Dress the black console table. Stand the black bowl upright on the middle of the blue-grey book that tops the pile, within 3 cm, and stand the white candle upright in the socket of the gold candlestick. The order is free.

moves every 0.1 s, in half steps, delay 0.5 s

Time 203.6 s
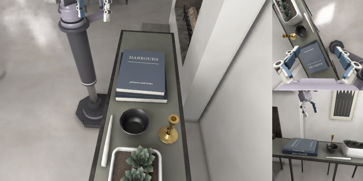C550 R464584405495593463415515550106

hold
R503506497498498500500
R510514491497496503492
R522530482493490506500
R536546471490484509492
R548562462486478510500
R557572455484474512493
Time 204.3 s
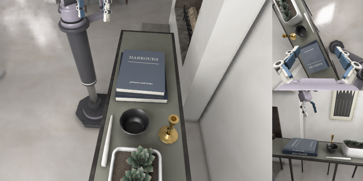C550 R464585404495593463414515549106

R561578453482472512500
R561580453482472512493
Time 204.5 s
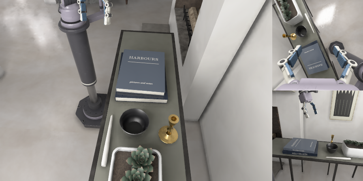C550 R467588403495592460413515546098

R561580453482472512500
R561578453482472512493
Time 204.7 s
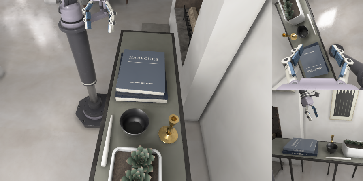C550 R472594398494589455409514538090

R561578453483472514500
R561578453485472514492
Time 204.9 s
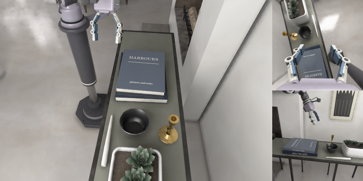C550 R478603393495586449405511528083

R563578452484472512500
R561580453482472512493
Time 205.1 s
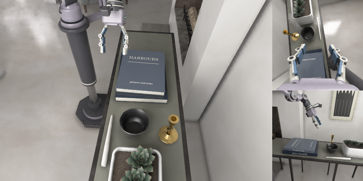C550 R483610389496583444402508520076

R561580455482472512500
R559580453484472512497
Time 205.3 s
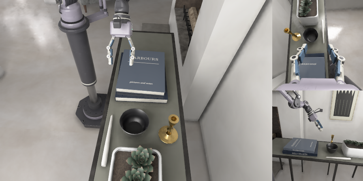C550 R490618384498579439400504509068

R551576455486476512500
R542570459490482509500
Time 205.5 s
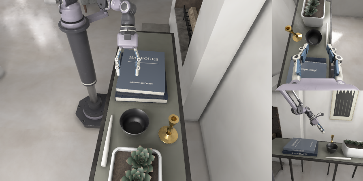C550 R497627379501575434400499498060

R529558468493488506500
R515542478497494503500
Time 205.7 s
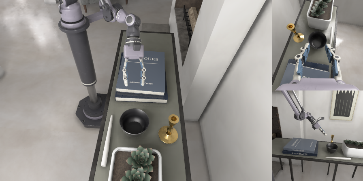C550 R505638372505569428401492485052

R507524488
R503512495500498500500
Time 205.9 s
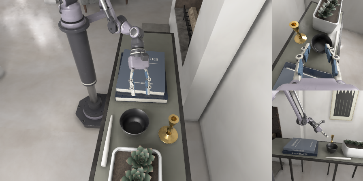C550 R510644368509566425403488478049

hold
hold
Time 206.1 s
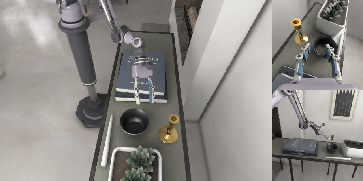C550 R514653363511563423405483472049

R500500500
R500506498
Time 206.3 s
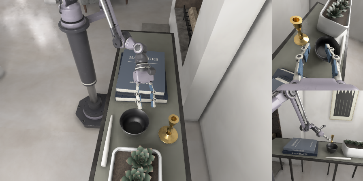C550 R515656362512563423406483472049

R501514494
R502526489
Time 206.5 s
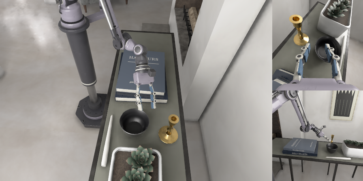C550 R515657361512563423406483471049

R503536485
R502546481
R503550477
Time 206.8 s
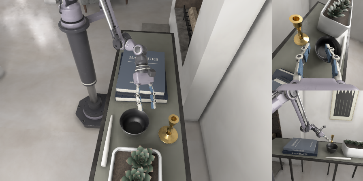C550 R515657361512563423406483471049

R501544479
R501536485
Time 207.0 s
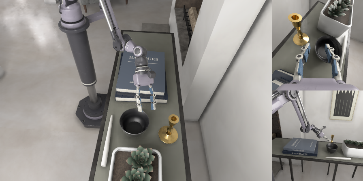C550 R515659361512563423406483471049

R502524491
R502514493
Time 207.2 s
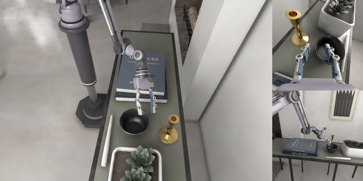C550 R516663359512563423406483471049

hold
hold
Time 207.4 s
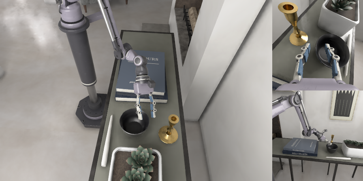C550 R516669356512563423406483471049

R500500502500500500460
R500500500500500500460
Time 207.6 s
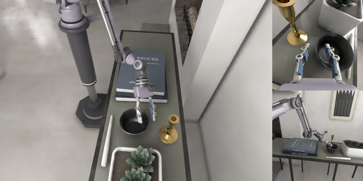C550 R516673355512563423406483471049

R500500500500500500460
R500500500500500500471
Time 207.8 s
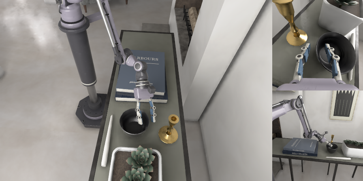C550 R516673354512563423406483471049

hold
hold
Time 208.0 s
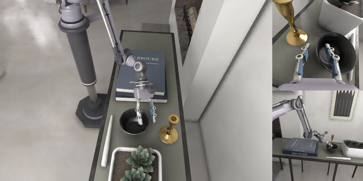C550 R516673354512563423406483471049

R498498500
R498488500
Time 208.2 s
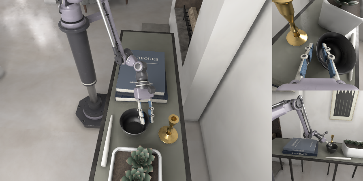C550 R516673354512563423406483471016

R500474500
R500452500
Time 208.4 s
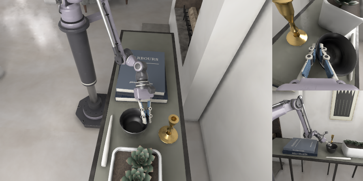C550 R516673354513563423406483471008

R500434500
R500424500
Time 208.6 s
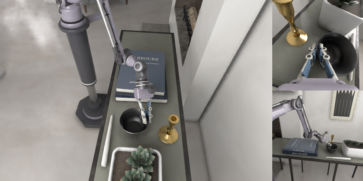C550 R516673354513563423406483471008

R500428500
R500446500
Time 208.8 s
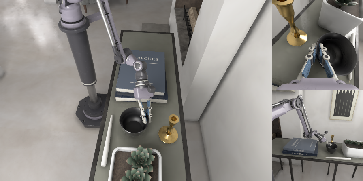C550 R516672354513563423406483471008

R500464500
R500482500
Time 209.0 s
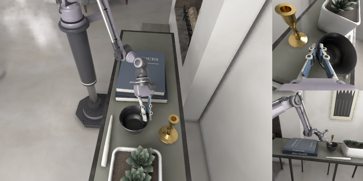C550 R516664354513563423406483471008

hold
hold
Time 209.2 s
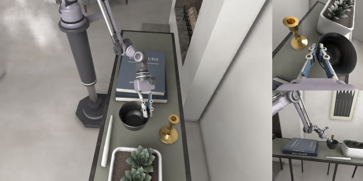C550 R516656354513563424406483471008

R501500512500502502500
R504500526500504502500
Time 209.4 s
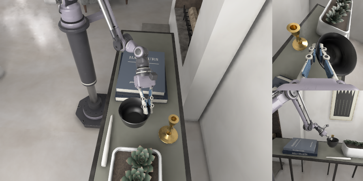C550 R516652354513563423406483471008

R507498548498506500500
R510498568498508500500
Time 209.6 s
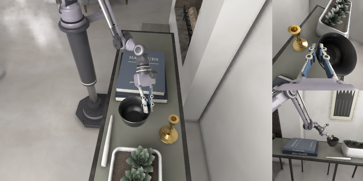C550 R516651354513563423406483471008

R515500587500508502500
R515500597500510502500
R516500601500512500500
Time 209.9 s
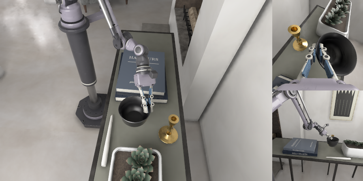C550 R516652356512563423406483472008

R514500602500512500500
R516500601500510502500
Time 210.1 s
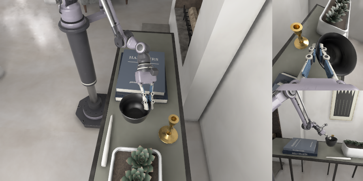C550 R517651362510562423405483474008

R516500601500510502500
R516500601500512502500
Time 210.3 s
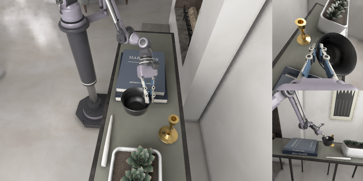C550 R519652372507563422404483477008

R514500602500512500500
R516500601500510500500
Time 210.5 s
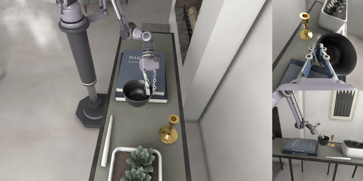C550 R520652383504562422403483482008

R516502601500510502500
R515504595500512502500
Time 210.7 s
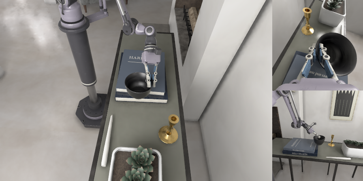C550 R522652394501563422403483486008

R515506587500510502500
R512512567502508501500
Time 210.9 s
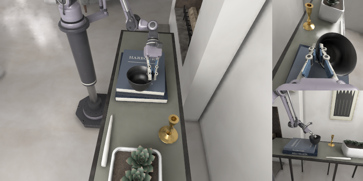C550 R523651402498562422402483489008

R507518548
R504520524500502502500
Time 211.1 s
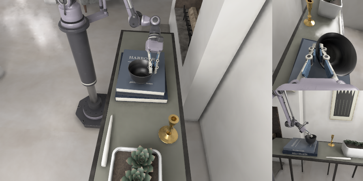C550 R525652416494562422402483494008

R502518510
R500512502
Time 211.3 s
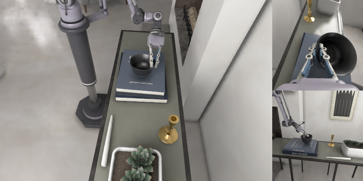C550 R527652426491562422401483499008

R500506500
hold
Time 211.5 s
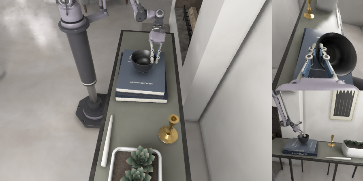C550 R528653432489563423401483500008

hold
R500498500
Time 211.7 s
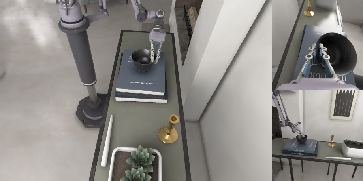C550 R528655435488563423401483501008

hold
hold
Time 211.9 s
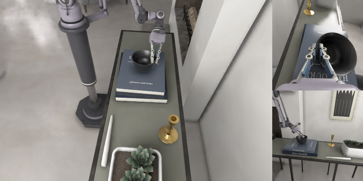C550 R528657435488563423402483501008

hold
R500500500500500500529
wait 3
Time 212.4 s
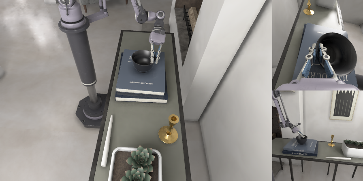C550 R528657435488563423402483501008

hold
hold
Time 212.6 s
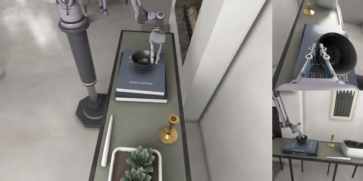C550 R528657435488563423401483501009

R500490502
R501478506
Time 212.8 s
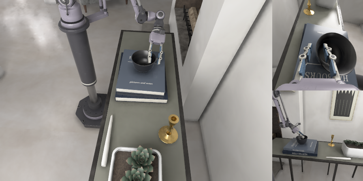C550 R528657435488563423401483501038

R499460506
R497444503502500500500
R489444488504500499500
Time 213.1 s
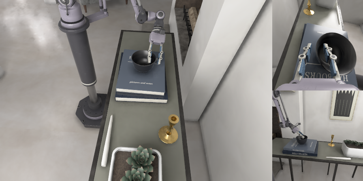C550 R528657435488563423401483501038

R479454466504502499500
R467472440506502499500
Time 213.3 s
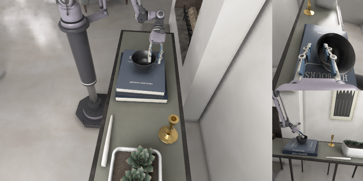C550 R528655435488563423402483501038

R459488421508502500500
R454498410508502498500
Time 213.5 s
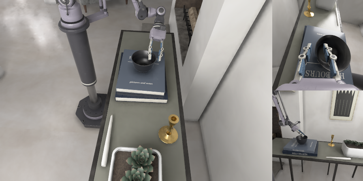C550 R528649436488563423401483501038

R453500408506502499500
R451500409506504499500
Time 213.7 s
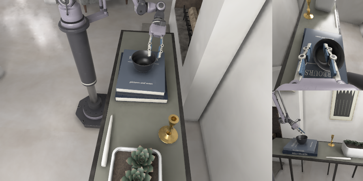C550 R527645434488564424401483501038

R453500408505504497500
R453500406505504495500
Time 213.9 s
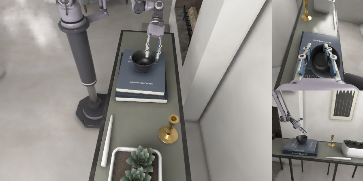C550 R523642427488566426401483502038

R453500408503504495500
R453506408503504495500
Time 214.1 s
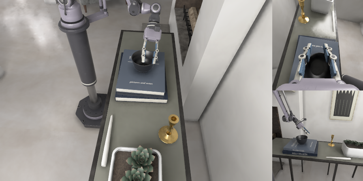C550 R516642414487569429401484502038

R454512410501502496500
R454522412501502494500
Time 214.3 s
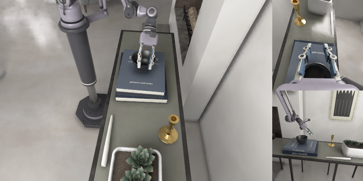C550 R512642407487571430401485503038

R457528414499502494503
R457534414499502494500
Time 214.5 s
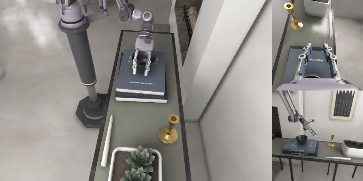C550 R507642396487572432401486504038

R457538414497500495500
R457538414497500495500
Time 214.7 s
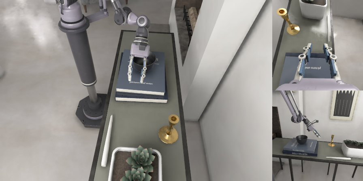C550 R501644384488573433401489506038

R457538416495500495500
R455538416495500495500
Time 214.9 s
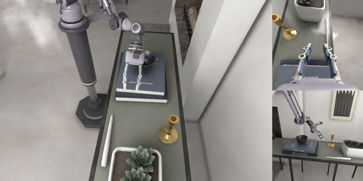C550 R497646377489574433401491506038

R457538414493498496503
R457540416493498496500
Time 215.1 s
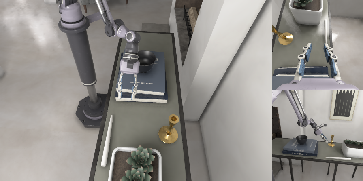C550 R491651365491573433400493507041

R458540420493498498500
R465540432493500498500
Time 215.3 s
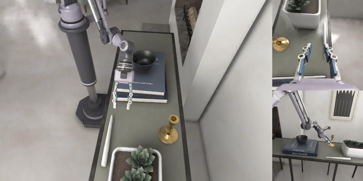C550 R487655356492572431400495507041

R473540449493500498500
R484534469
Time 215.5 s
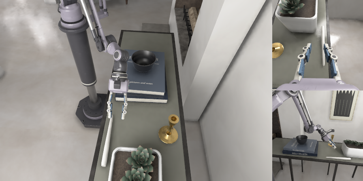C550 R483658348493571430400497507041

R492526483
R499514494
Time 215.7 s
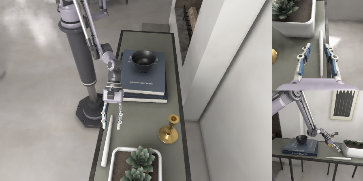C550 R478663339495570428400498506044

R500506500
hold
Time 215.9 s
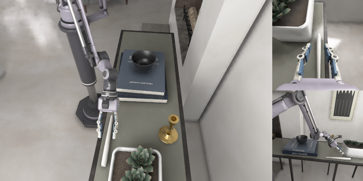C550 R474668331496567426400500506044

hold
hold
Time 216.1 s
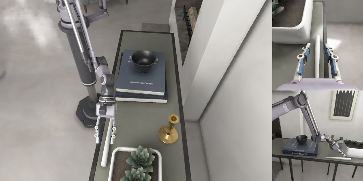C550 R473671329496567426400500506044

R500506498
R499514494
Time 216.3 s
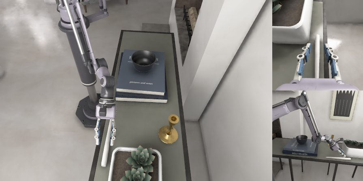C550 R473672329496567426400500506044

R500526490
R499536486
R499540486
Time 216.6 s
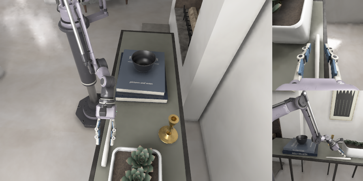C550 R473672329496567426400500506044

R499536486
R500526490
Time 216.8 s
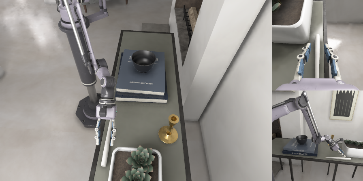C550 R473673329496567426400500506044

R499514494
R500506498
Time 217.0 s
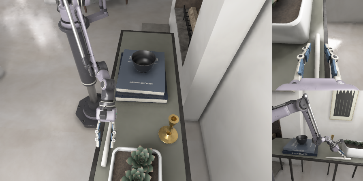C550 R473676327496567426400500506044

hold
hold
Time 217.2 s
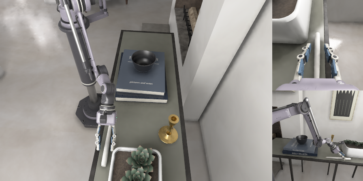C550 R473681325496567426400500506044

R502500501500500500460
R502500501500500500460
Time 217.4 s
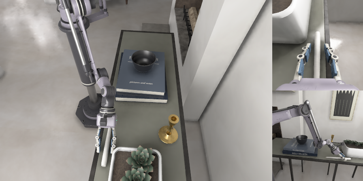C550 R473683325496567426400500506044

R500500500500500500460
R498500500500500500476
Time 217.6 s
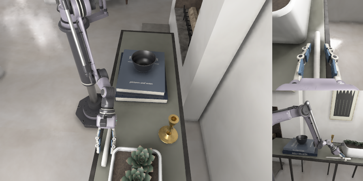C550 R473683325496567426400500506044

hold
R500500500
R500494500
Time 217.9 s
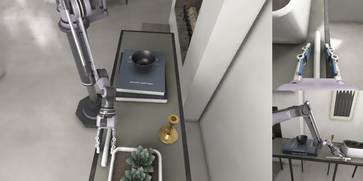C550 R473683325496567426400500506042

R500486500
R500470500
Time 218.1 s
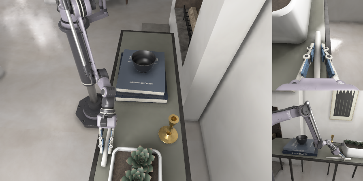C550 R473683325496567426400500506019

R502452500
R500432500
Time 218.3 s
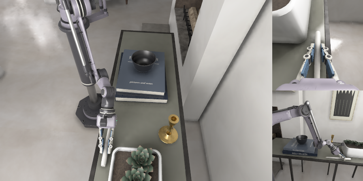C550 R473683325496567426400500506018

R500416500
R500414500
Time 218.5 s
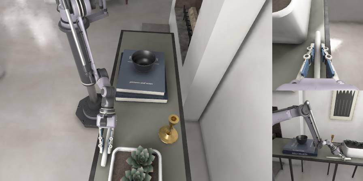C550 R473682325496567426400500506018

R500422500
R500438498
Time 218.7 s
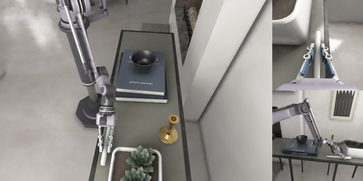C550 R473679325496567426400500506018

R500458498
R500476500
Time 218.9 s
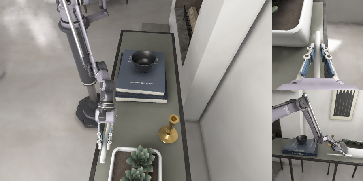C550 R473671325496567426400500506018

hold
hold
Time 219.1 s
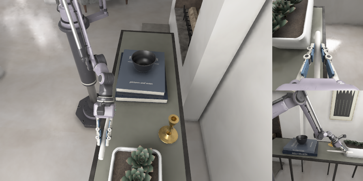C550 R473661325496567426400500506018

hold
R502496500499502496500
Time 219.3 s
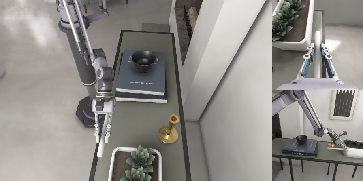C550 R473655325496567426400500506018

R504490501500504492500
R509482502500506484500
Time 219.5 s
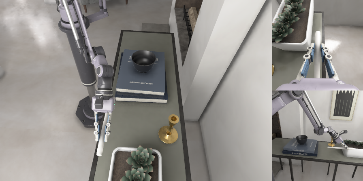C550 R473653325496567426400500506018

R513474503501510477500
R515466505501512471500
R518464506502514467500
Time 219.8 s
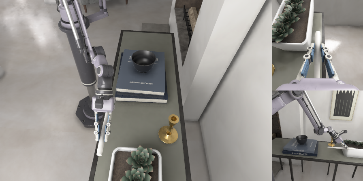C550 R473653325496567426400500506018

R517462504504514466500
R517460504504514466500
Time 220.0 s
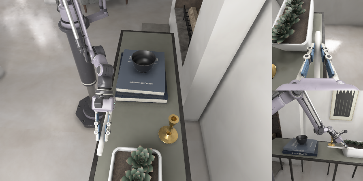C550 R474652325497567426400504508018

R518460506504514466500
R520462506506516466500
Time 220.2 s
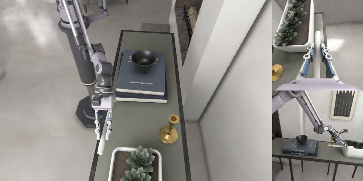C550 R475650325500567426401511511018

R520462506506516466500
R520462506509514467500
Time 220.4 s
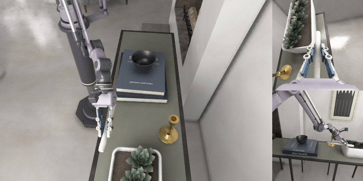C550 R477645326505568427405526518018

R522468507509514467500
R525476508511516467500
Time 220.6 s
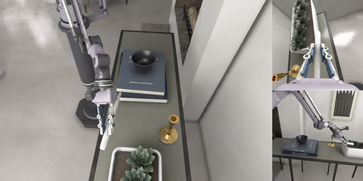C550 R479641326509568427409535522018

R531484509511516469500
R537492510513514468500
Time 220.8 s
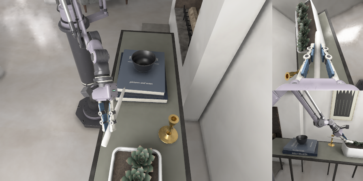C550 R482636327514569429418548530018

R542498513513514468500
R542500513515516470500
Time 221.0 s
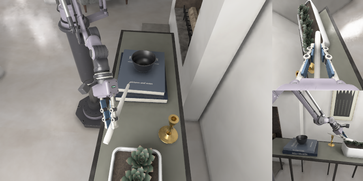C550 R483633328518569430424555534018

R542500513515516470500
R542500513515514470500
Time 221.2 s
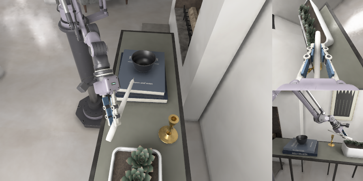C550 R487630329523569431436564543018

R543500514518514471500
R543502514520516473500
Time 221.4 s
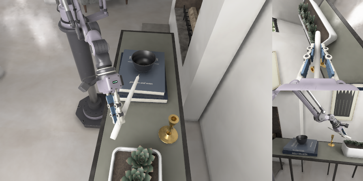C550 R491629330528569433447569549018

R542502513520516473500
R542500513520516473500
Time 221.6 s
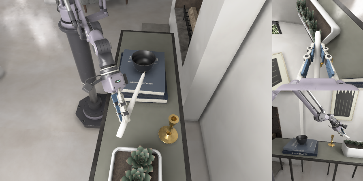C550 R494629331531570435455571555018

R542500513520516473500
R543500514521516474500
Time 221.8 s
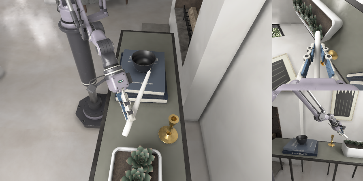C550 R500629333536570438469572563018

R543500514523516476500
R542502513523516476500
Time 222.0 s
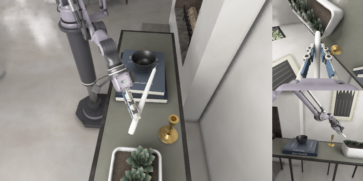C550 R504629334538570440478570568018

R542502513523516476500
R543500514525516477500
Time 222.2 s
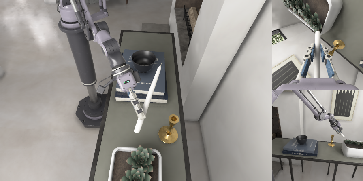C550 R508629335542571443490566574018

R543500514525516477500
R542500513526516479500
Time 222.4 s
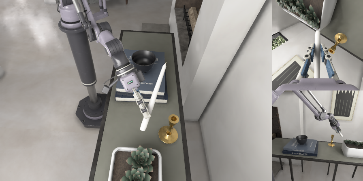C550 R514629337546571447503559581018

R542500513526516479500
R543502514528516481500
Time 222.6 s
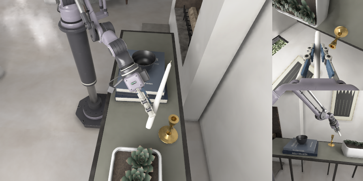C550 R518630338549571449511553584018

R540504513527516483500
R538504512525516484500
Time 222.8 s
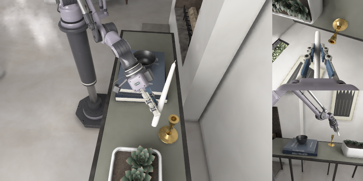C550 R522630340552571453521543588018

R531510511521514487500
R523516509514508490500
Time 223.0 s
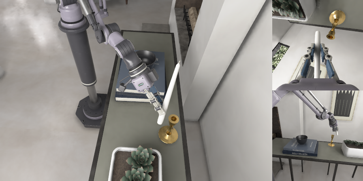C550 R528630341555572457531530590018

R512518505509504494500
R504516501
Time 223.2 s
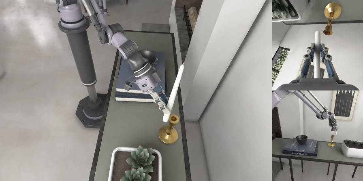C550 R533630343558572462539517591018

R502510500
R500504498
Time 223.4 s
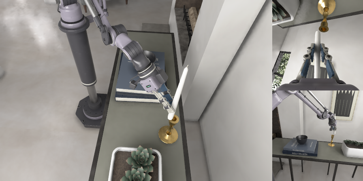C550 R537631344559572465545507589018

hold
hold
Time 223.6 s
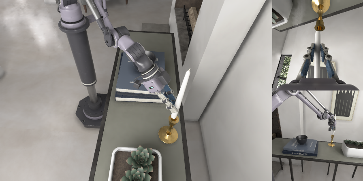C550 R539633345561572466547501588018

hold
R500502500
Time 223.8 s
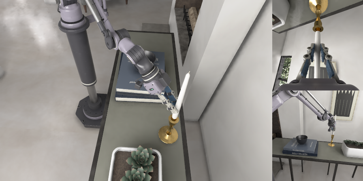C550 R539634345561572467548500588018

R500506502
R500510502
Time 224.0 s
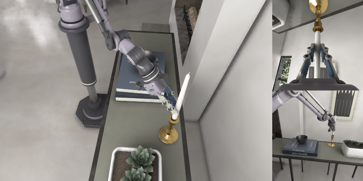C550 R539635345561572467548500588018

R500512500
R500512500
R500510500
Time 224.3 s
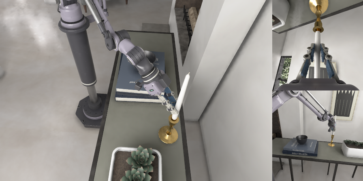C550 R539635345561572467548500588018

R500510500
R500510500
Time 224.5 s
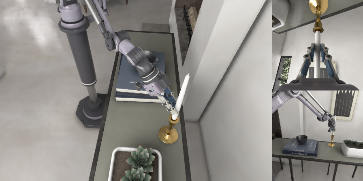C550 R539635345561572467548500588018

R500510500
R500512500
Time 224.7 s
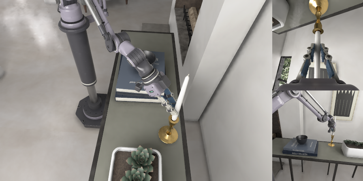C550 R539637345561572467548500588018

R500512500
R498510500
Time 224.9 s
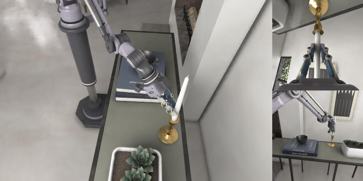C550 R539638345561572467548500588018

R498510500
R500510500
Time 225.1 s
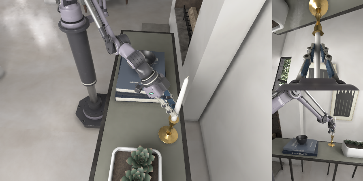C550 R539639345561572467548500588018

R500512500
R500512500
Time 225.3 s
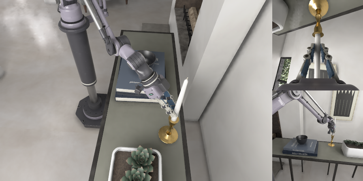C550 R539641345561572467548500588018

R500500500
hold
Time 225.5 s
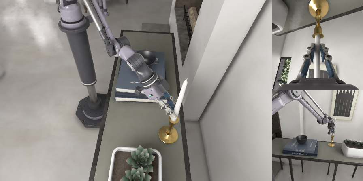C550 R539642345561572467548500588018

hold
hold
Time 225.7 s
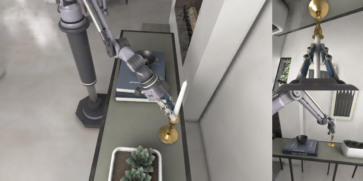C550 R539642345561572467548500588018

hold
hold
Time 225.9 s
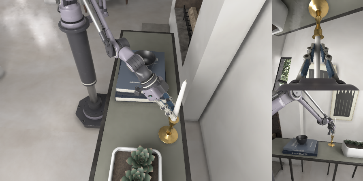C550 R539642345561571467548500588018

R502500500500502500537
hold
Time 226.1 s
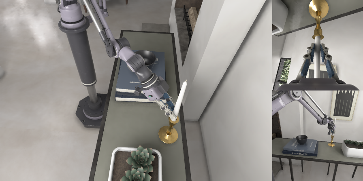C550 R539642345561572467548500588018

hold
hold
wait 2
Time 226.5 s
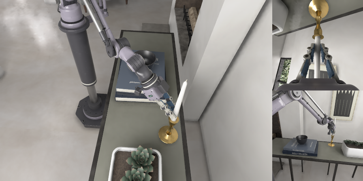C550 R539642345561572466548500588020

R495500503
R487498507
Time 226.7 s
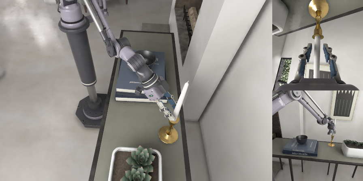C550 R539642345561572466548500588050

R476494512
R462488521
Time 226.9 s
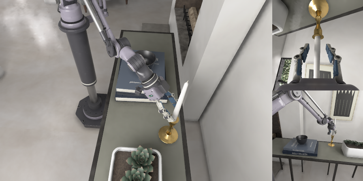C550 R539642345561572466548500588055

R445478530
R433466537
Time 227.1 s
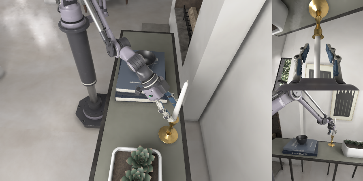C550 R539642345561572466548500588055

R429460540
R435456538
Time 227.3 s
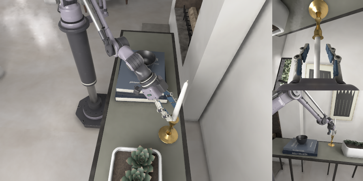C550 R537642346561572466548500588055

R445462530
R463472519
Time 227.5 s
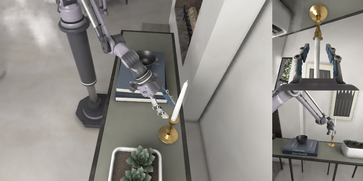C550 R531640350561572466548500588055

R480484509
R493494504
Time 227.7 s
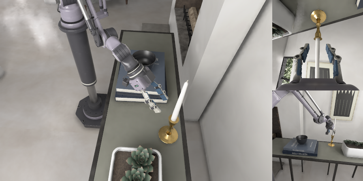C550 R525636353561572466548500588055

hold
hold
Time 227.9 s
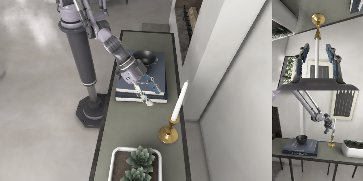C550 R518632357561572466548500588055

hold
R500500500
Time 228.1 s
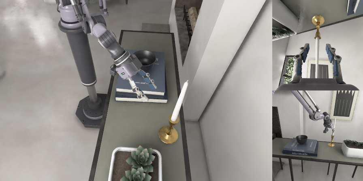C550 R514629359561572466548500588055

hold
hold
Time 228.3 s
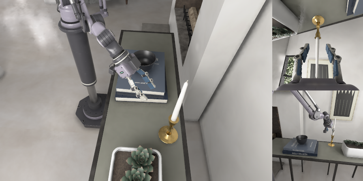C550 R514629359561572466548500588055

hold
hold
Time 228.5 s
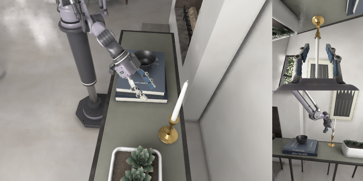C550 R514629359561572466548500588055

hold
hold
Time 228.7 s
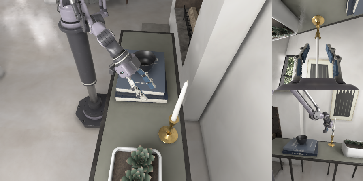C550 R514629359561572466548500588055

hold
hold
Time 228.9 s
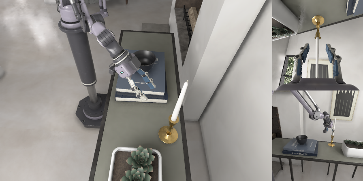C550 R514629359561572466548500588055

done
